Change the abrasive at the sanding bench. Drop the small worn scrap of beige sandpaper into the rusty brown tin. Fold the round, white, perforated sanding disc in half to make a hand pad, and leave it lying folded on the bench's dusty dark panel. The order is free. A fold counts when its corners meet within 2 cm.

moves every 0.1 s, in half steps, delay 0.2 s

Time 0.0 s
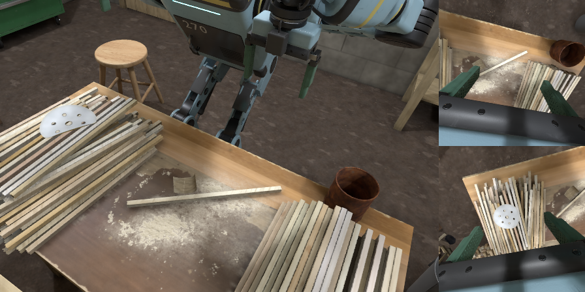C545 R427570431500600499586499448110e389538495 L532586381501600500585499448110e598560406

hold
L492508500500496500500
L481522496500492500500e487514487
L463542492500484500500
L444562489500476500496
L429574488500472500500
L423582488500468500500
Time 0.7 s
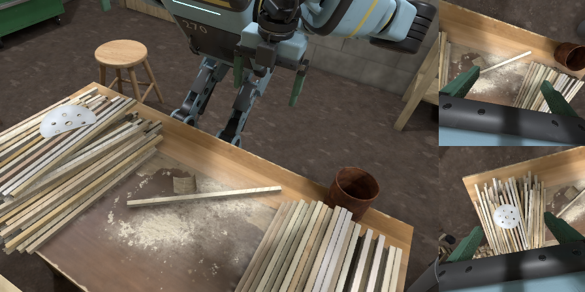C545 R427570431500600499586499448110e389538495 L526593380501600500590499456106e596562403

L423584488500466500500e444510472
L421586488499466502496e440512473
L421586486499468502500e436518474
L423586486499468502500e430522475
L425584487498468500500e429526478
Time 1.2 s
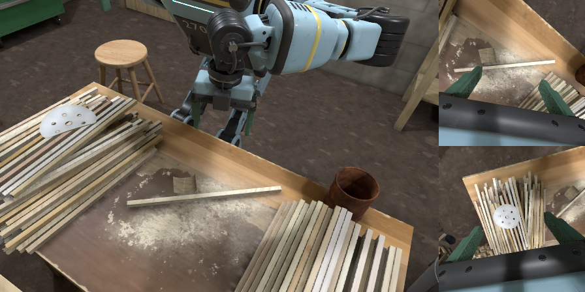C545 R427570431500600499586499448110e389538495 L504615377501600500599499485102e581565395

L427578489500470500500e426526483
L440564490500474502500e438520488
L459544491499482502497e459520493
L478524495499490502497e479510497
Le496504499
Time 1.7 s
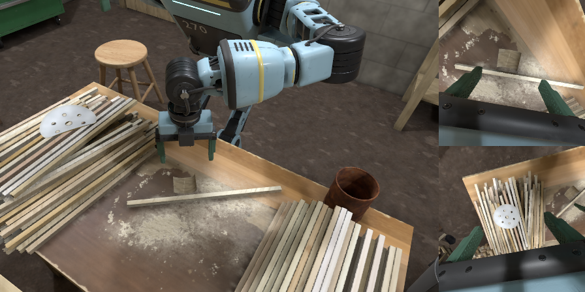C545 R427570431500600499586499448110e389538495 L486636373501600501599499512102e561571390

L498500500
hold
hold
hold
L502516500500500500497
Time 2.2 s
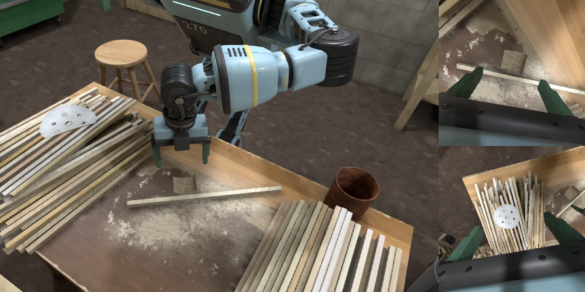C545 R427570431500600499586499448110e389538495 L484638373500600500599500515099e559573389

L502534500500502500491
L503556503
L503572503500502498496
L501572504e489526498
L500560502
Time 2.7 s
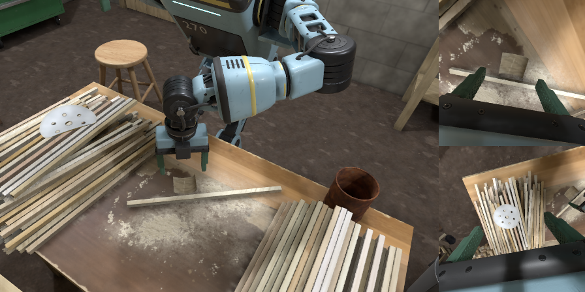C545 R427570431500600499586499448110e389538495 L484647374500600500599500514086e559577389

L502546501
L502534501
L500520500
L500514500
hold
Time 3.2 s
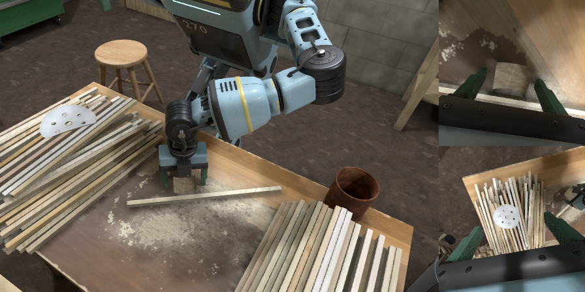C545 R427570431500600499586499448110e389538495 L484660374501600500599499514086e557583389

hold
hold
L500506500500500500460
L500506500500500500460
L502506500500500500460
L502506500500500500460
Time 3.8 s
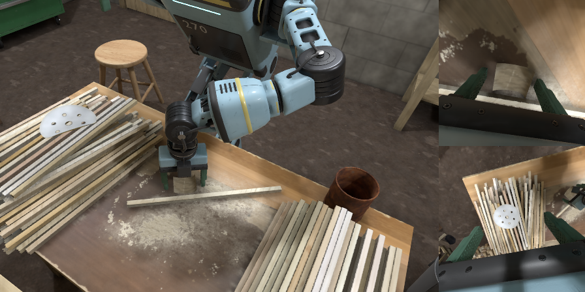C545 R427570431500600499586499448110e389538495 L484661374500600500599500514077e556584388

L502506500500500500490
L502506501500500500490
L500506502500500502490
L496506499500500502490
L500506498500500500490
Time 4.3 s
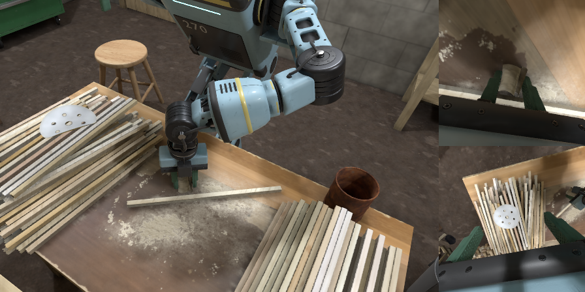C545 R427570431500600499586499448110e389538495 L485661374501600500599499514037e557584389

L504506499500500500490
L502506500500500500490
L500506500500500500492
L500506500500500500492
hold
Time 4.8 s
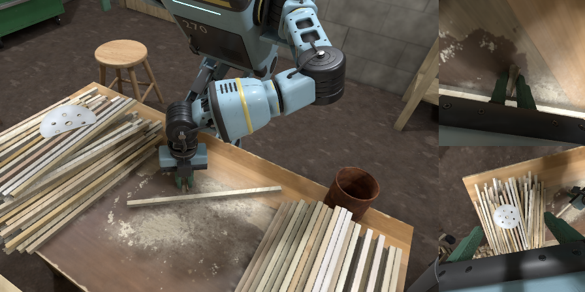C545 R427570431500600499586499448110e389538495 L484661374500600500599500514017e556584389

hold
L502506500500500500495
hold
hold
L500506500
hold
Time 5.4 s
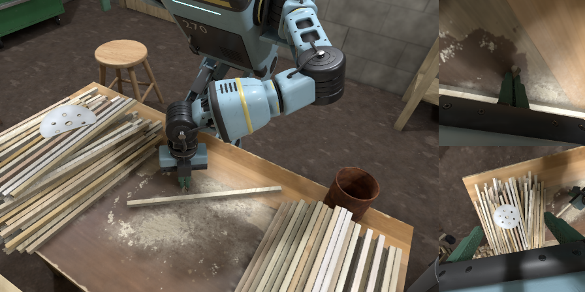C545 R427570431500600499586499448110e389538495 L484661374500600500599500514002e557584389

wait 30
L502498500
L508484498
L516458496
L526432496
L542424494498502500500e545460506
L560428492498506499500e560462510
L578438490498508499500e576470517
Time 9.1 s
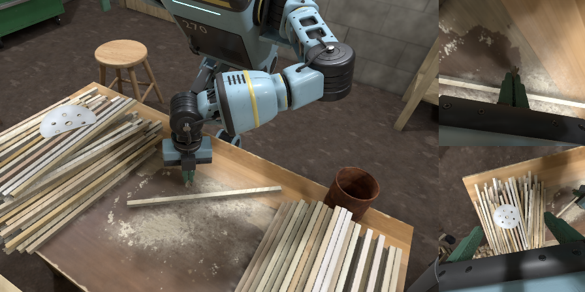C545 R427570431500600499586499448110e389538495 L488652374500600500599500514002e561580389

L594448488495508497500
L603454486495510497500
L607460485495512497500
L605460483495512497500
L603458484495512495500
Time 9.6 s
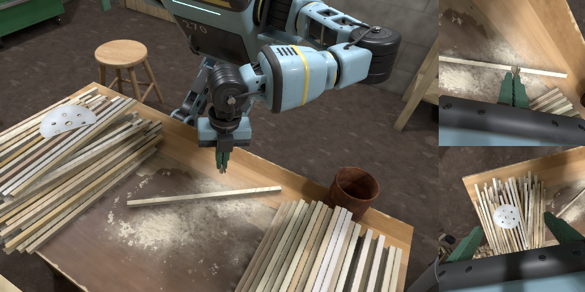C545 R427570431500600499586499448110e389538495 L507637371501600496600499507002e583573395

L605462485495510495500
L607470485495510497500
L609480482495510497500
L613488483495510497500
L613496483495510495500
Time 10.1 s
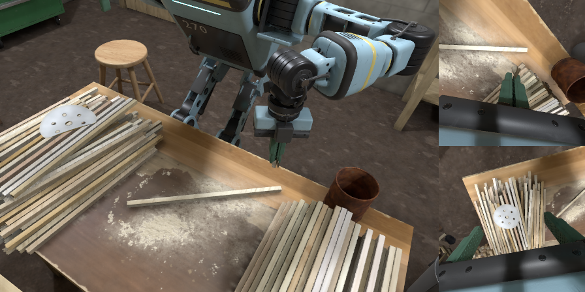C545 R427570431500600499586499448110e389538495 L537626367503600491600497497002e606576408

L613500483495508495500
L609500484495508497500
L605500485495508497500
L588500489497508497500
L564500491
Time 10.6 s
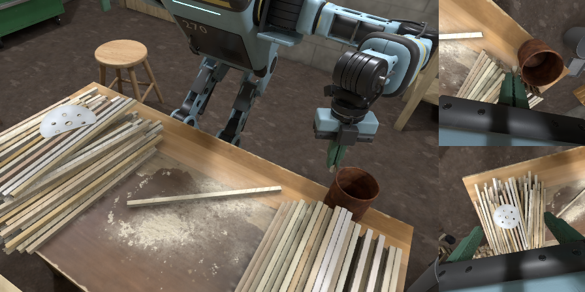C545 R427570431500600499586499448110e389538495 L568624363504599486599494488002e622582425

L535500494498502499500
hold
L502500500
hold
hold
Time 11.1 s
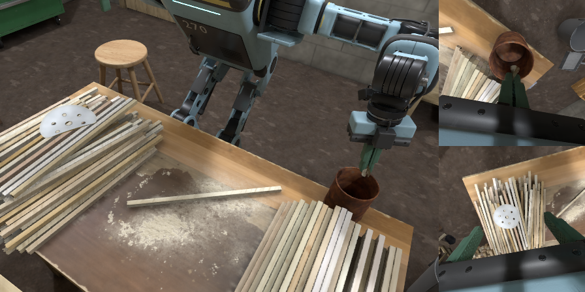C545 R427570431500600499586499448110e389538495 L586624360505598483598492483002e626585432

L500516500
L500534500
L500552500e501510506
L500562500e501510506
L500556502e501504506
L500538500500500500534e500500502
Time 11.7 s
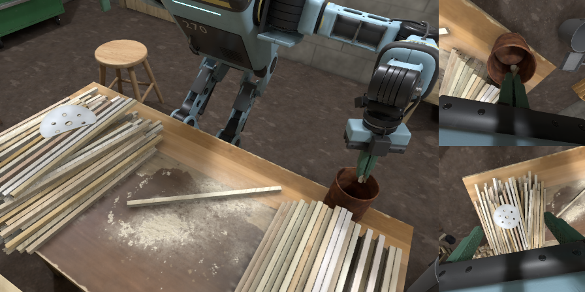C545 R427570431500600499586499448110e389538495 L586631360505598483598492483002e627585432

L500520500e500502500
hold
hold
hold
hold
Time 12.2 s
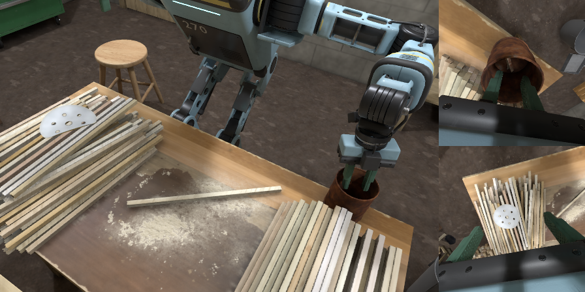C545 R427570431500600499586499448110e389538495 L586640360505598483598492483036e627586433

hold
L500484500
L498464500
L488446503500502502500
L475434506500504502500
L447444513500508502500
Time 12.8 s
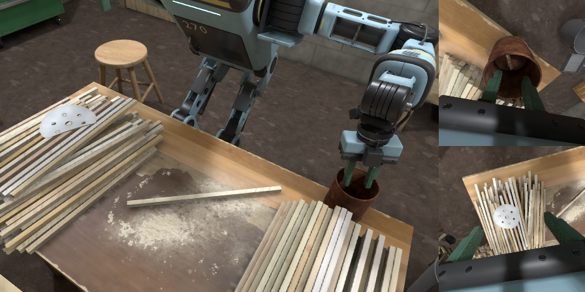C545 R427570431500600499586499448110e389538495 L586636360505598483598492483036e627586433

L420464519503510503503
L396482523503514503500
L385494525501516504503
L379496529501516506500
R498500500 L381496528504516507500e454478445
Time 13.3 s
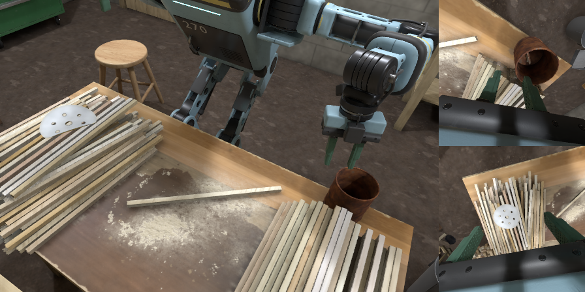C545 R427570431500600499586499448110e389538495 L569624364501599484597495475039e623583426

R491500506e499496502 L379496529504518507500e447472443
R479500513e485506516 L379498529501518506503e441470444
R460500524e474510529 L379496529501516506500
R448500533 L379496529503516505500
R441500537 L381494528501516506500
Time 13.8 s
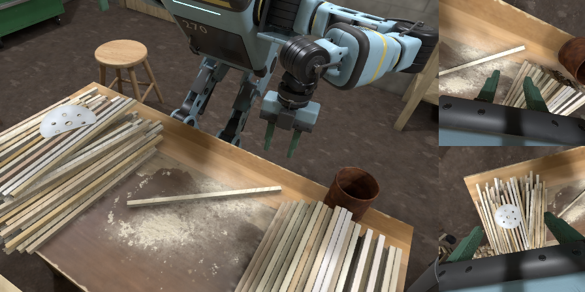C545 R425570432500600500586500448110e388538497 L539623371495599486592500461043e609576410

R437500540 L380496531502518508500
R436500540 L380498531502518508500e408480458
R437500540 L379500529503516505503e400480462
R439500537 L381498528501514506500e398486469
R444502534 L381502528501514506503e397494475
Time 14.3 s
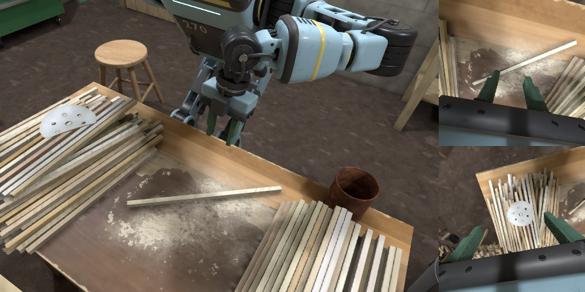C545 R408570442500600499586499448110e378542509 L502622380487599490584505445043e586570396

R459502526 L383504528501514506500e399494483
R473498517 L383502528501514506500e397498490
R487498507 L381502528501514506500e394500496
L384504530501514506500e394504505
R500500500 L381504528501514506500e392508511
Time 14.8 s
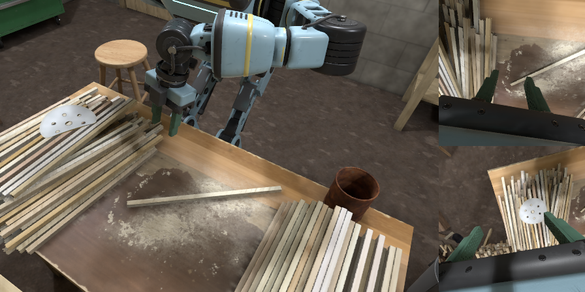C545 R396570450500600499586499448110e373545518 L473622387482598493576510436047e556568390

Re500498502 L381502528501514506503e391508518
L383502528501512506500e392510528
L383502528499512506500e398508537
L389506526499514506500
L397504525499512504500
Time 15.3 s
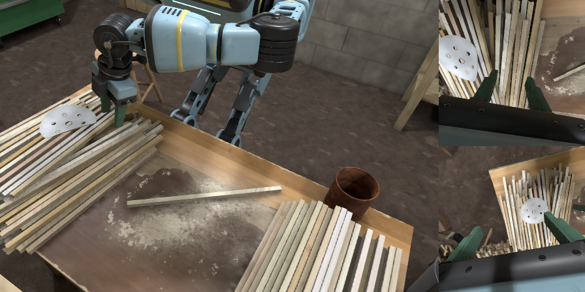C545 R395570450500600499585500448110e373545519 L436623396477597499566515426050e526569394

L422502519501508504500
L449500510501506504500
L478498501
L494500499
hold
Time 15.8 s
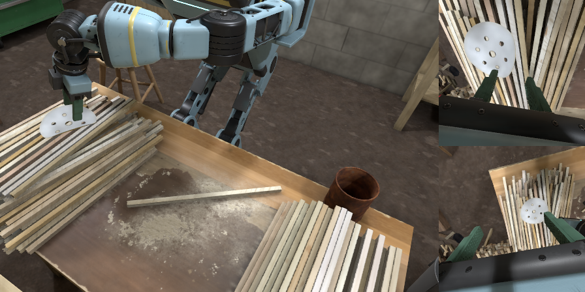C545 R395570451500600499585500448110e373545519 L413624402474597502558517420050e504574405

hold
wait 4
L501500498
hold
L500500500
hold
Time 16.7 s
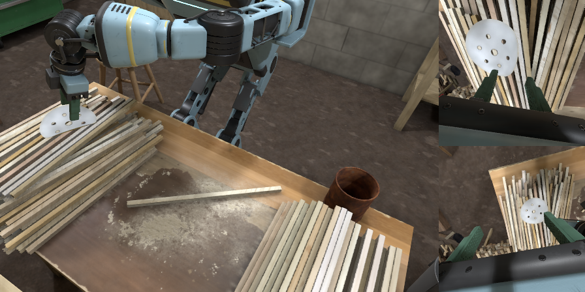C545 R395570451500600499585500448110e373545519 L411624402473596502557518420050e503574406

L498506500500500500496
L496518501
L492536502500502500493
L486550503
L486554503498502500497e481524509
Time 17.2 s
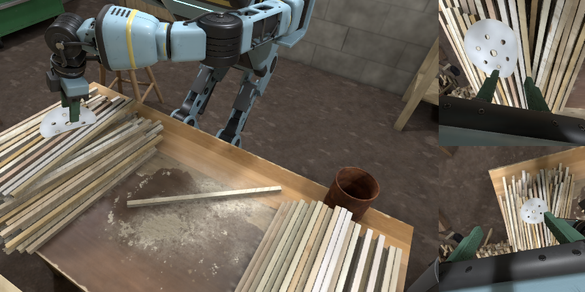C545 R395570451500600499585500448110e373545519 L411627402473596502557518420039e503575406

L490548502e489516507
L494538499e491518504
L496532501
L499526502
L500516500
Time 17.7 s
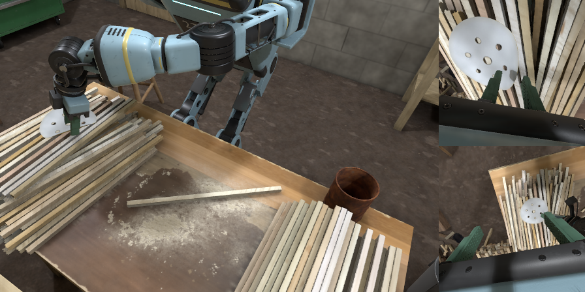C545 R395570450500600499585500448110e373545518 L408639402473596502556517419036e500581408

L500510500
hold
hold
L500500500500500500464
hold
hold
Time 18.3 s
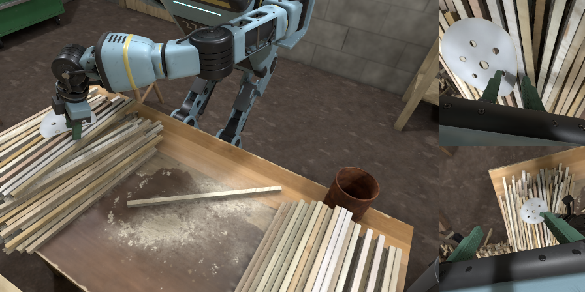C545 R395570450500600499585500448110e373545518 L408643402473596502556517419036e499584408

hold
hold
hold
hold
hold
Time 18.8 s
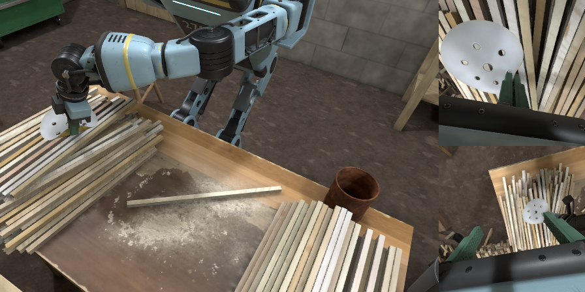C545 R395570451500600499585500448110e373545518 L408643403473596502556517419002e499584408

hold
hold
L502484500
L506466499
L510440498
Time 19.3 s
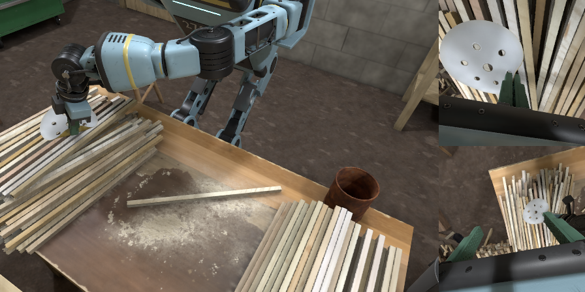C545 R395570451500600499585500448110e373545518 L408643403473596502556517419002e499584408

L516420498498502499500
L532418495491506496500e523444486
L549428488482508492500e537436483
L568444482471514489500
L583460478461518485500
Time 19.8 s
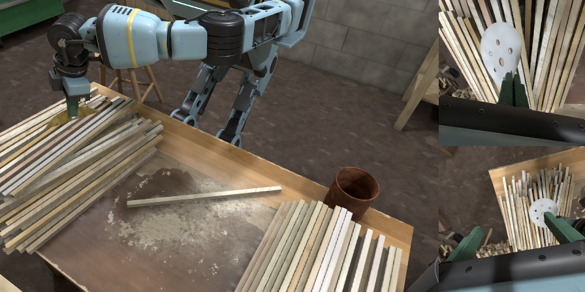C545 R395570451500600499585500448110e373545518 L412626402474597499554514417002e504574405

L591468476455520482500
L591472476453522482500e559440488
L591484476455520482500
L591496476455520482500
L587514477457520484500
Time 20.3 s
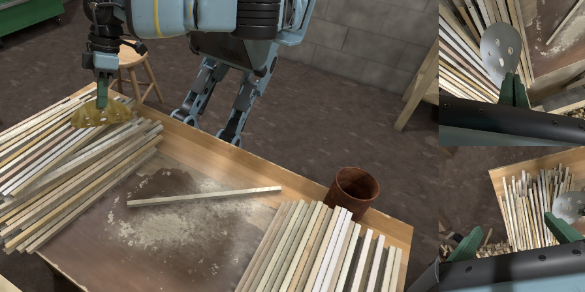C545 R395570451500600499585500448110e373545519 L437614395484591462537470412002e519558400

L585528478459518483500e538482495
L583538478459516483500
L577538480461516485500
L568540484466516487500e526528481
L551540488475512491500e516540482
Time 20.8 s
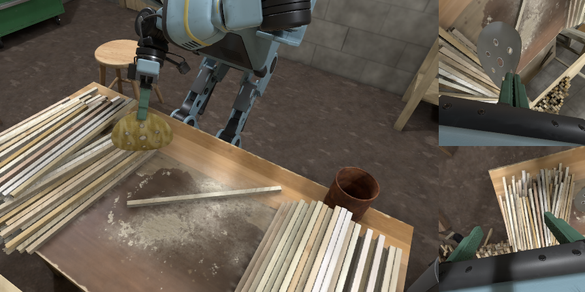C545 R395570451500600499585500448110e373545518 L461620389487571431514433427002e532551398

L528540497486506495500
L510538508493502497500
L502536518
L499538523498500499500
L499544521
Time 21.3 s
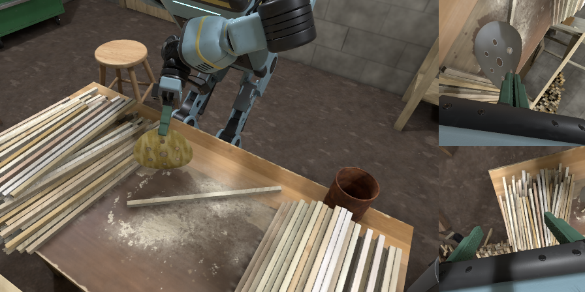C545 R395570451500600499585500448110e373545518 L471631389485560421505421439002e535559394

L499548515496500499500
L500548502e472530505
L501544494496500501500
L500534492496500499500
L502522489
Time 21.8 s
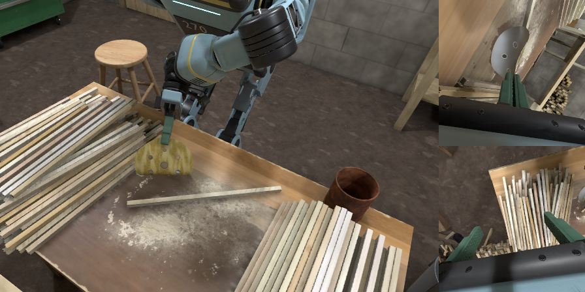C545 R395570451500600499585500448110e373545518 L471643392486558419505419441002e527567394

L501510494
L501504498500500500500
hold
L500500500
hold
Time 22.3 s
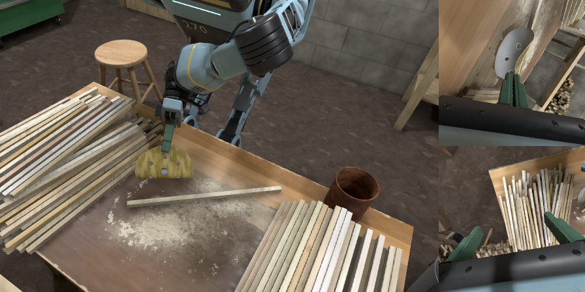C545 R395570451500600499585500448110e373545518 L471647390486556418505418443002e525571394

hold
hold
L499500502
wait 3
L502506489
L501514479502500501500
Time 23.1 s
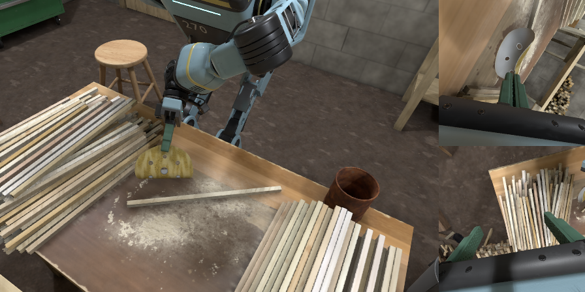C545 R395570451500600499585500448110e373545518 L470647391486556418505418443002e525571394

L501520471506500501500
L503522470508500500500e528516489
L503522479511500502500e532524488
L501518485511502502500e532520488
L500512492
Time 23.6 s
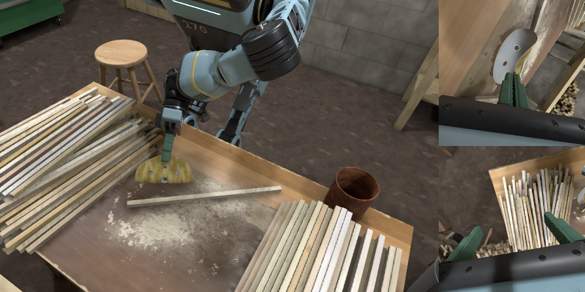C545 R395570451500600499585500448110e373545519 L471651384486560421505421439002e529573393

hold
hold
hold
L500500500502500500512
hold
L500500500
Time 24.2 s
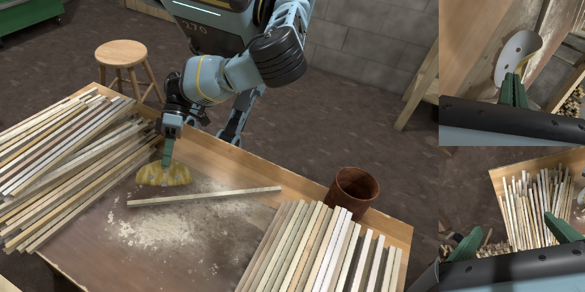C545 R395570451500600499585500448110e373546518 L471653383485562423505423436002e533576391

hold
L500502500500500500507
L500504502506500501500
L499508506513498501509
L498510509521498501500
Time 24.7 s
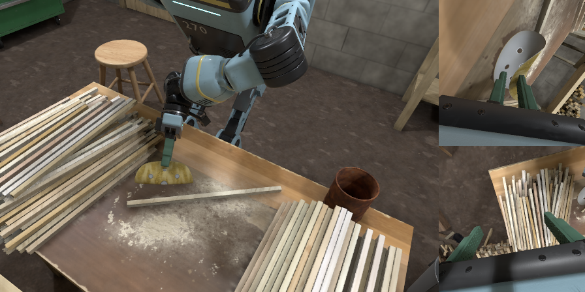C545 R395570451500600499585500448110e373546518 L471653383485563424505423436020e533576391

L498514509527498500504
L499512506530496495500
L499510504531492493500
L499506502529492493500
L499506502523494494500
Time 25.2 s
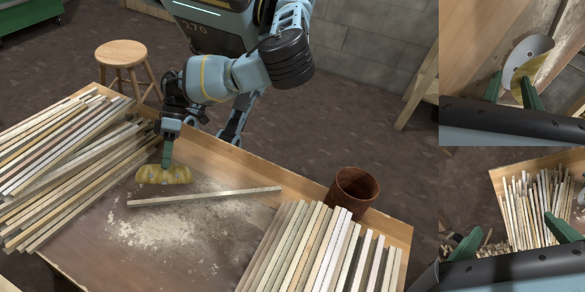C545 R395570451500600499585500448110e373546518 L471656385488577438506438422034e538576390

L500504502514498497500e500494502
hold
hold
hold
hold
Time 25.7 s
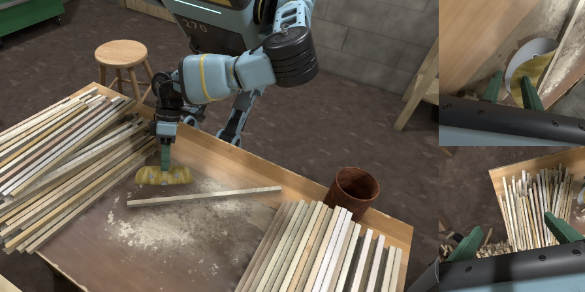C545 R395570451500600499585500448110e373544519 L470657386494587451507452413034e539575390

hold
L500504500509496496496
L500510498520494491491
L500514498530494489500
L500512498537496491500
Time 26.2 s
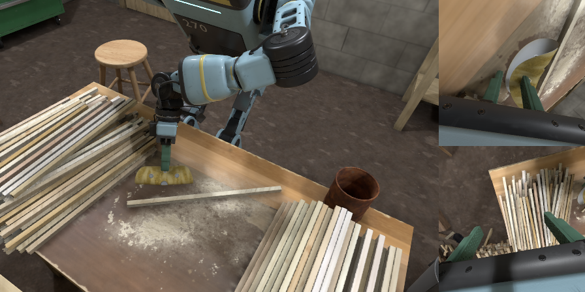C545 R395570451500600499585500448110e373545519 L471658386495589454507454411030e539575390

L501512498543498498500
L501512496544500504497
L501510496538500503500
L500506498530500503500
L500504500517500502500
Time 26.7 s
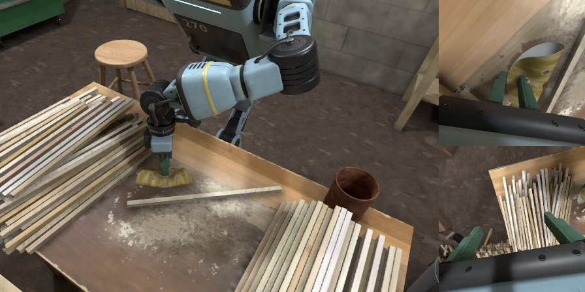C545 R395570451500600499585500448110e373545519 L471660385502599484508484402022e542579389

hold
hold
L500506500492500500500e498490500
L500504500483500498503
L500502500475500498500
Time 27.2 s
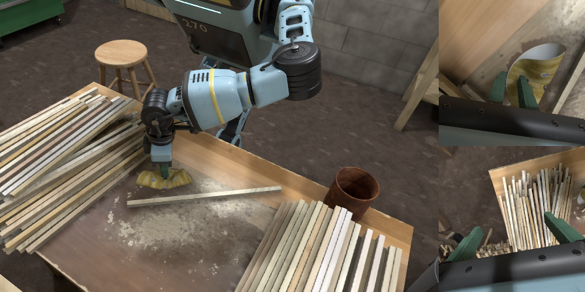C545 R395570451500600499585500448110e373545519 L471660385499600502508502400022e544582389

L500498502468500497504
L500496502466500496500
L500494502464500496507
L500492502462500497500
L500492502460500497512
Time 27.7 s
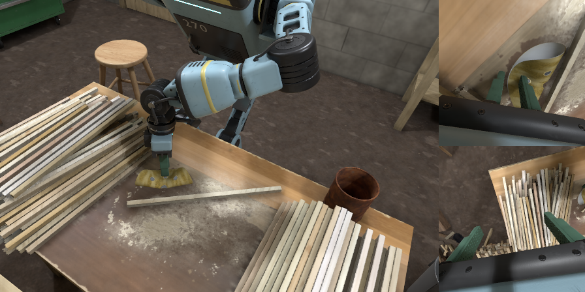C545 R395570451500600499585500448110e373545519 L471660385501598481508481402026e540577390

L500488498462500497500e460480512
L500490500470500497519e463486511
L500488492483500498500
L502492491498500499521
L503490485504500501500
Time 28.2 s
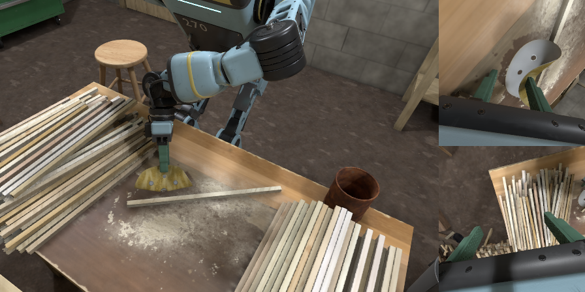C545 R395570451500600499585500448110e373544519 L471656384505584445507445417058e532572392

L501494487513502501517
L502490481515500503500
L501492479519500502511
L500492475523500503500
L502494475525500502506
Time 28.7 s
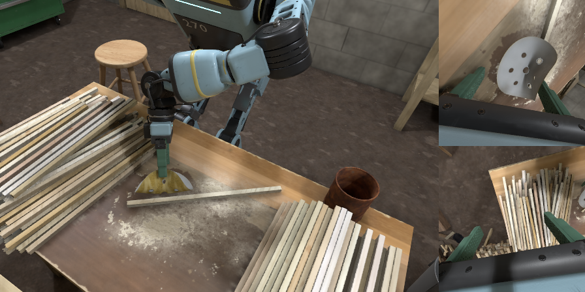C545 R395570451500600499585500448110e373545519 L471653380504587450507450414093e536571391

L504498481521500501500
L501498485515500503500
L500500492509500502500
hold
L500500500
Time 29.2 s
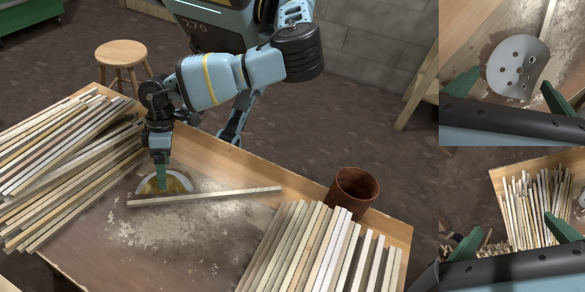C545 R395570450500600499585500448110e373545519 L471652374503595469508469405109e542572390

hold
hold
L495500497500498500500
L489502490500494500500
L476502487502492500500
L464502486502494500497e463504507
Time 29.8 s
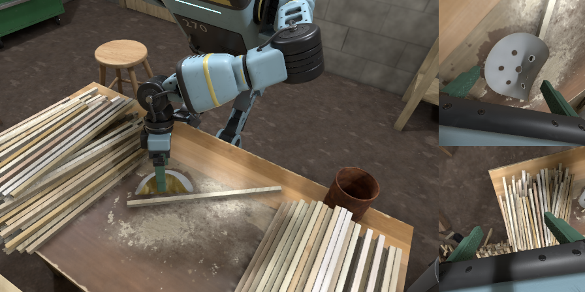C545 R395570451500600499585500448110e373545519 L471652374502595470509470405109e542572390

L460506489e457506508
L464510494498498500495e463506509
L479514499496500501500e479506505
L494514499494500499491e490506502
L500512502491500498500
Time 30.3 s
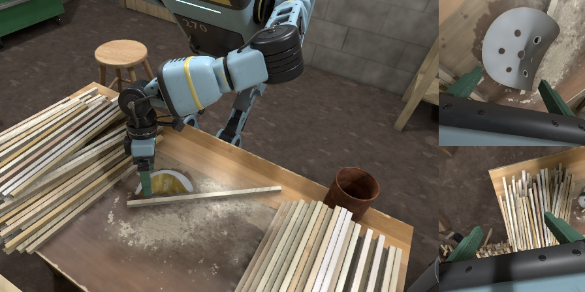C545 R395570450500600499585500448110e373545519 L462654370504595470513470405101e532574392

L499508506489500498486
L498506511489500498500
L496504511490500500490
L497504513494500499490
L499504513498500499490
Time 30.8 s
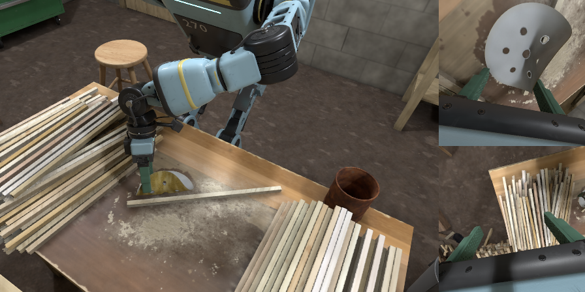C545 R395570451500600499585500448110e373545519 L461656372505592462513462408071e529575392

L498506511
L500506508502500500500
hold
hold
hold
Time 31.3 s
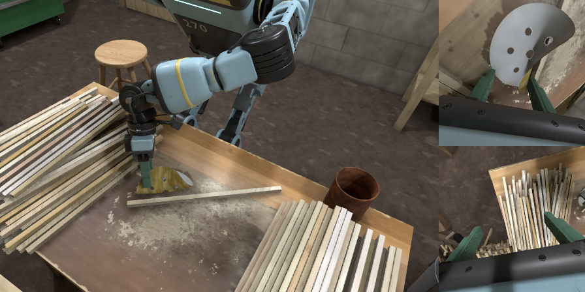C545 R395570451500600499585500448110e373545519 L461657374506592460512460409058e528575393

L499506504507500503493
L500508508513500503490
L500510508519500502490
L499510506525500502490
L499512504530500503500
L501510504530500505497
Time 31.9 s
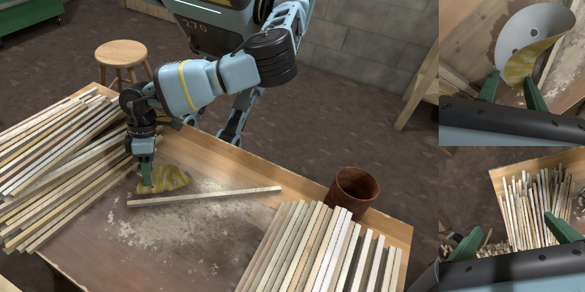C545 R395570451500600499585500448110e373545519 L461658376504596471513470405038e530577392

L500510502530500505500
L500508500528500504500
L500508500523500503500
L500506500517500502500
L502508500511500502500
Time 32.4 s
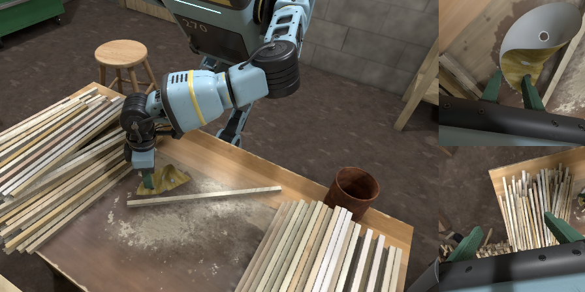C545 R395570451500600499585500448110e373545519 L461660377500600498513498401036e533583391

L502508500
hold
hold
L500506500493500497500e494490501
L500500500485500497504
L500492500474500496500
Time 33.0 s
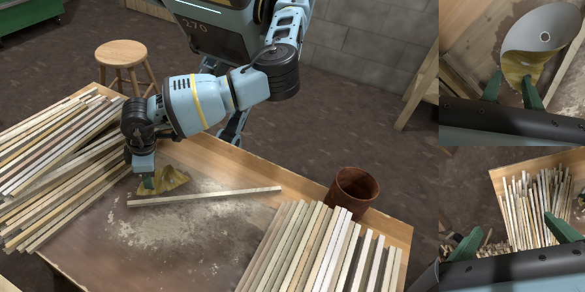C545 R395570451500600499585500448110e373545519 L461660377499600504513504401036e533584391

L502482500466500496515
L500474498466500496500
L501472496470500497538
L506476490483500498500
L511482487496500499540
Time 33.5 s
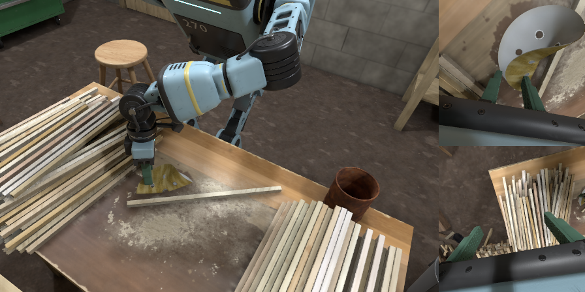C545 R395570451500600499585500448110e373545519 L461658377502598482513482403035e532577392

L514484482502500500529
L519488483506500501524
L532492488506500501500e534488494
L548496495
L562498502502500500500
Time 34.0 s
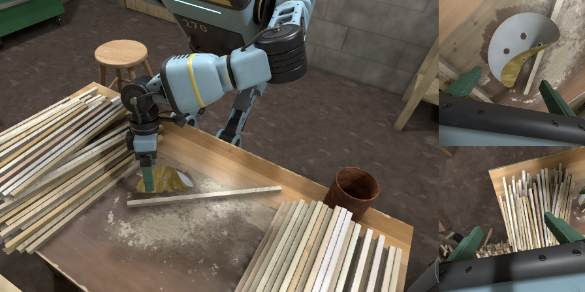C545 R395570451500600499585500448110e373545519 L463652374503596473513473405104e535574391

L567500505
L559502505
L542502504
L521500503
hold
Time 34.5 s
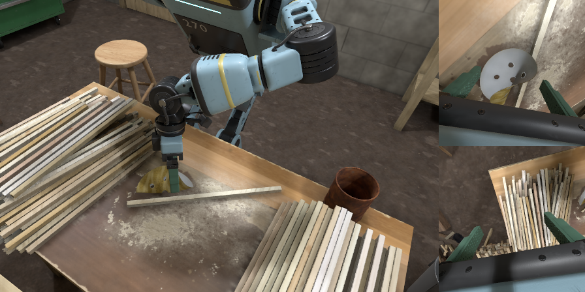C545 R395570451500600499585500448110e373545519 L480651373503597475513475404107e550572389

hold
hold
L500504500496502499500
L502510500490506500494
L502514500485508499500
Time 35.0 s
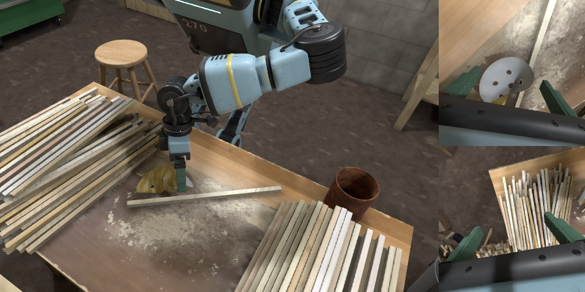C545 R395570450500600499585500448110e373545519 L482651374503597475513475404107e553571389

L504516499483510498487
L503516503483510498500e488496501
L501512506485506499486
L500508508487502499500
L500506510491502498490
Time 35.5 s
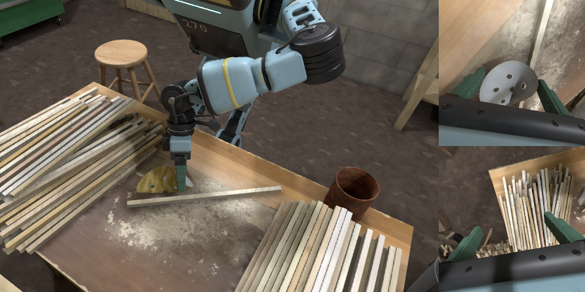C545 R395570450500600499585500448110e373545519 L483655374502592461505461408084e552572389

L500506510496500499490
L501508512500500500490
L500508510
L499504506502500500500
hold
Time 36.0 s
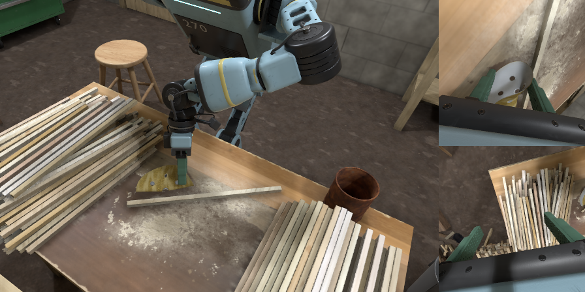C545 R395570451500600499585500448110e373545519 L483657376502590456504456410057e550572389

hold
L499506506500500500495
L498506509500500500490
L500506508504500501493
L499506506511500502490
L499510506519500502500
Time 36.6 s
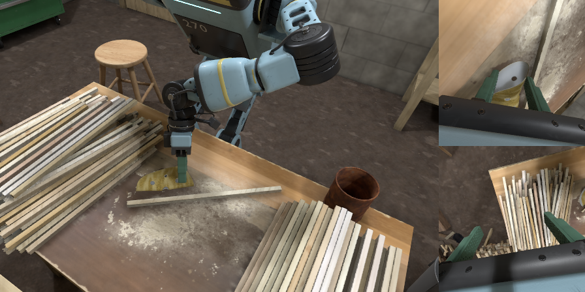C545 R395570451500600499585500448110e373545519 L483657378502590456504456410047e549572389

L501510504527500502500
L502512501533500500500
L500512500535500500500
L500512500533500500500
L500512502533500502500
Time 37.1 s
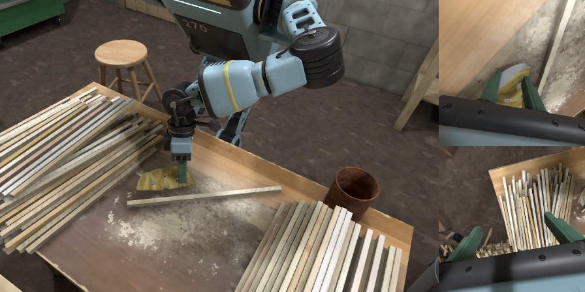C545 R395570451500600499585500448110e373545519 L483659379501597475504474403037e552574389

L500510502530500503500
L500508500523500501500
L500506500515500501500
Le498498500
hold
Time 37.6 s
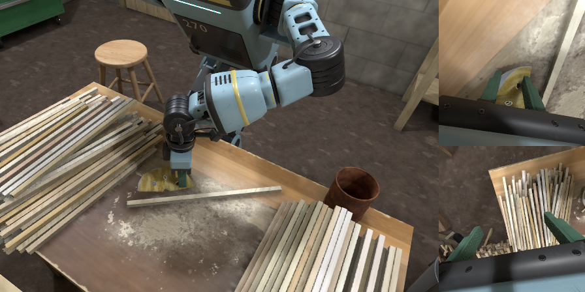C545 R395570451500600499585500448110e373545519 L483660379500600501505501400037e554579389

hold
L500504500494500499500
L500500500485500499503
L500494500477500499500
L500486500471500499509
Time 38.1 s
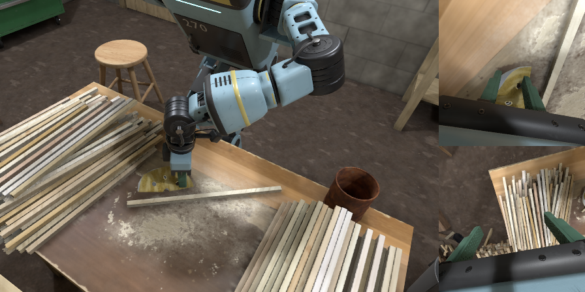C545 R395570451500600499585500448110e373545519 L483660379500600501505501400037e554578389

L500476500468500497500
L498470499471500499514
L491460496484500500500
L486452493496496501509
L483456490503480505500e488478503
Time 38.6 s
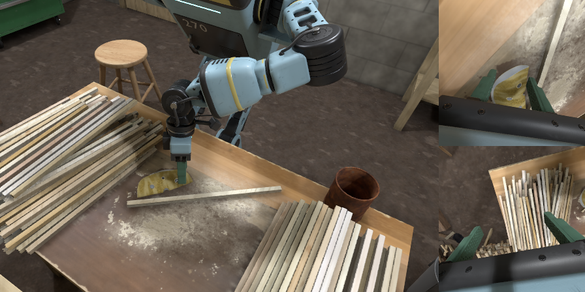C545 R395570451500600499585500448110e373545519 L483655379501597476505476403062e553572389

L483466490504464509504
L486476491503450514500
L487484491502440516503
L489488490500436516500e492498500
L489490490497438515504e490496502
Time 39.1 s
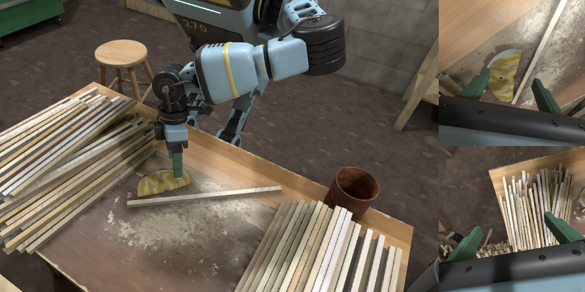C545 R395570451500600499585500448110e373545519 L479645377501597476531477408075e551568390

L489488490497438515500e492498500
L491488490500438516504e494500499
L491488490500436516500e494496501
L489490490498436517504
L489490490498436517500
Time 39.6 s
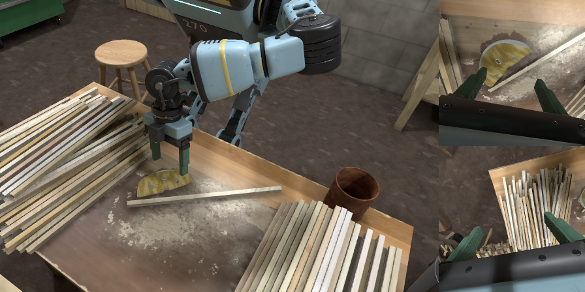C545 R395570451500600499585500448110e373545519 L476642374501597475581485443086e549567390

L489490490500438516500
L492492492499450513500
L495494495498464509500e492496500
L497496497499482504500
L500498498500496502503
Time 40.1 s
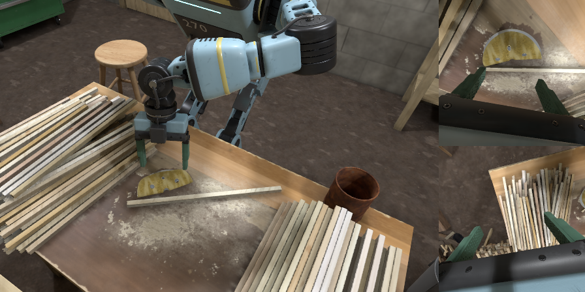C545 R395570450500600499585500448110e373545519 L473639371501597474600498496090e547568390

hold
hold
hold
L500500502500500500503
L500500500500500500503
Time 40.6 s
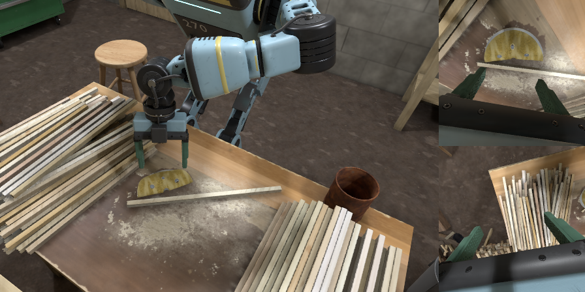C545 R395570451500600499585500448110e373545519 L473638371501597474600500504090e547567390

L500500500
hold
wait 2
L500516498502490500500
L497534497504478501497
L495552497504468501500
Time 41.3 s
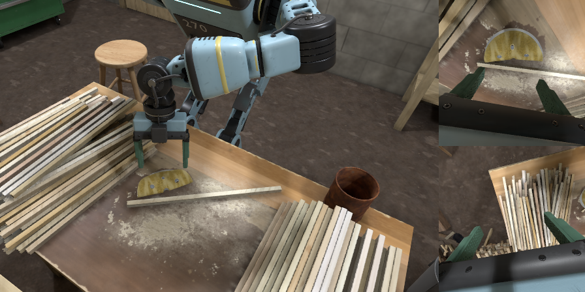C545 R395570451500600499585500448110e373545519 L473639371501597474600500505093e547567390

L495560497506464501500e473528500
L498554499504472501500
L498540499502484501500
L500530498
L500526500
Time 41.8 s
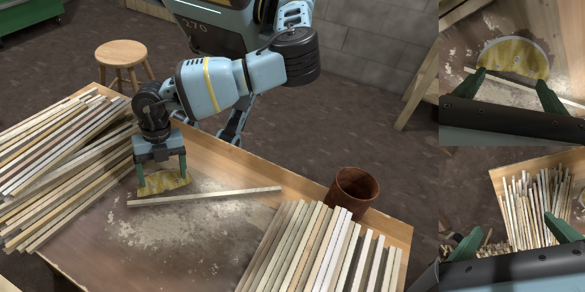C545 R395570450500600499585500448110e373545519 L472653370507598480595500532090e541574390

L500524500
L500524500
L500520500
L502516500
hold
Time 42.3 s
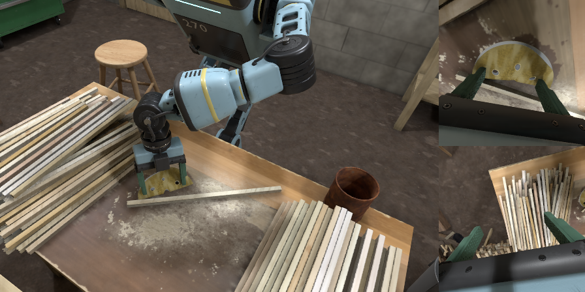C545 R395570451500600499585500448110e373545519 L472659370507598481594500533090e540579390

hold
hold
L502500500
L502490500500500500503
L500472500
L499452502498500500508e504468501
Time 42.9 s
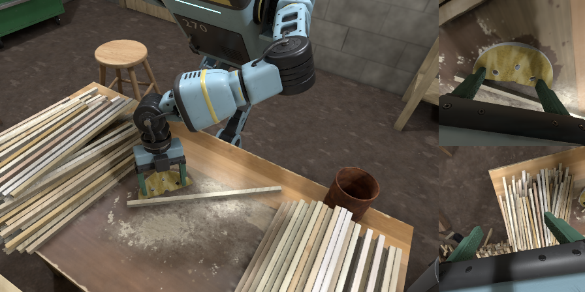C545 R395570451500600499585500448110e373545519 L472659370507598481594500533090e540579390

L497436505e507456503
L496426509496500499508
L496422509495500497500
L496424511495498497503
L498442509
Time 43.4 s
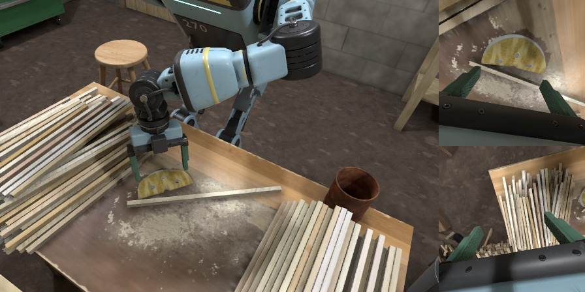C545 R395570451500600499585500448110e373545519 L471644372507597478594500533107e541571390

L497464507498500499500
L499482502
hold
hold
hold
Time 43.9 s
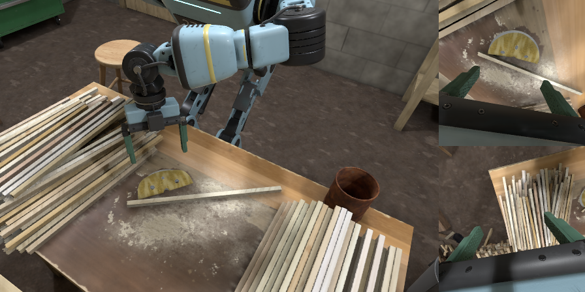C545 R395570451500600499585500448110e373545519 L471632373509596475594500534110e541564391

L501518496505500503500
L504536493511498504500e507518494
L507554488516498506500e513532493
L509566486520498508497e510544491
L511572485520496508500e513546493
L507564488518496508500
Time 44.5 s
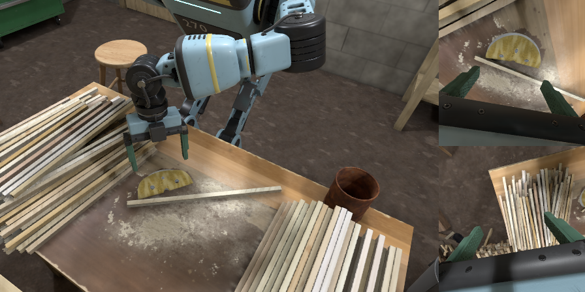C545 R395570451500600499585500448110e373545519 L471639372506598483594500535110e543569390

L504550493512498505500
L501534496505500503500
L500526498
L500524502
L500522500
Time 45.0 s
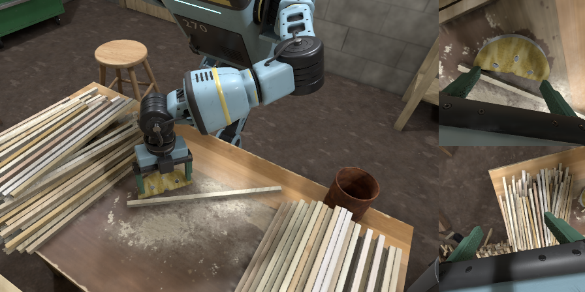C545 R395570450500600499585500448110e373545519 L473655369501600497593500537107e544579389

L500522500
L500520500
L502514500
L500510500
hold
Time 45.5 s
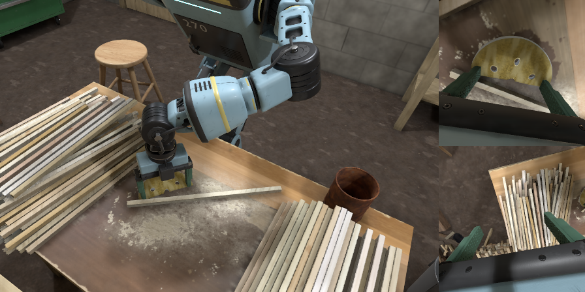C545 R395570451500600499585500448110e373545519 L473660369501600497593500537106e544582389

hold
L500502500
L500490500
L500472500498500500500
L499452502496500499500e504464501
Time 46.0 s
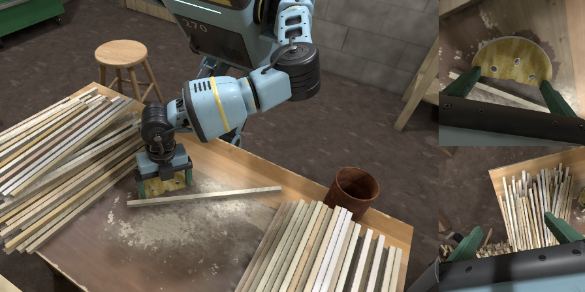C545 R395570451500600499585500448110e373545519 L473660369502600497593500537106e543582389

L497436507493500497500
L495424512488500495503
L495420514484500494500
L494422516484500494500
Re500500500 L495440514488498495500e490458509
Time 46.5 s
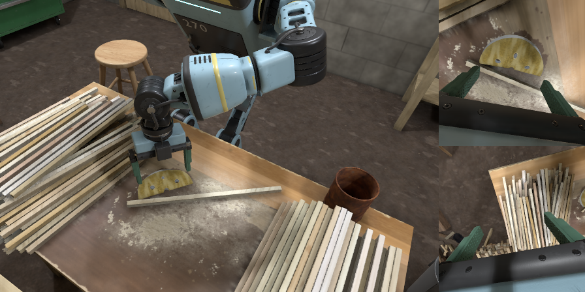C545 R395570451500600499585500448110e373545519 L473646371504600491593500537110e544574389

L496460509491500496500
L497482505
hold
hold
hold
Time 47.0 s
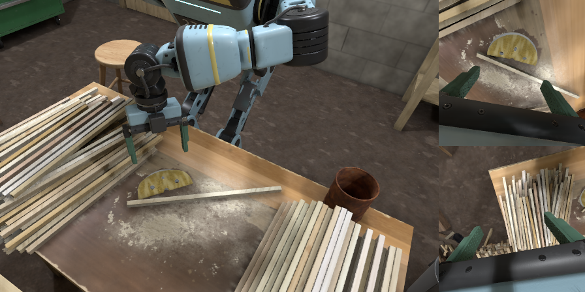C545 R395570451500600499585500448110e373545519 L471632373507598480593500536110e543564391

hold
hold
hold
hold
hold
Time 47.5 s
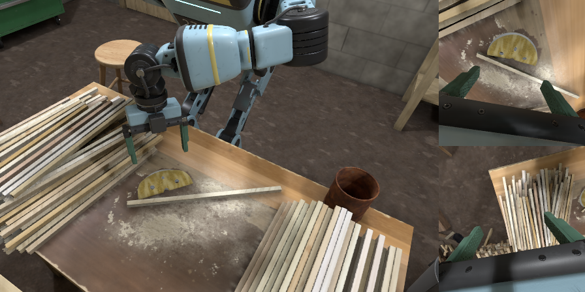C545 R395570451500600499585500448110e373545519 L471632373508598481593500536110e543564391

hold
hold
hold
hold
hold
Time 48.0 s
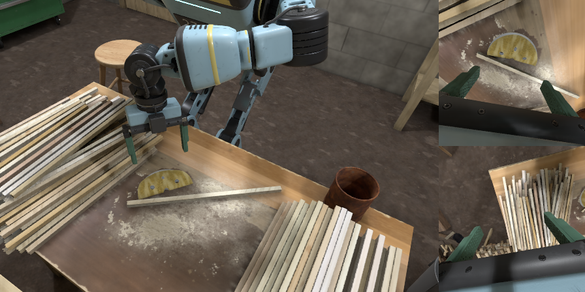C545 R395570451500600499585500448110e373545519 L471632373508598481593500536110e543564391

done
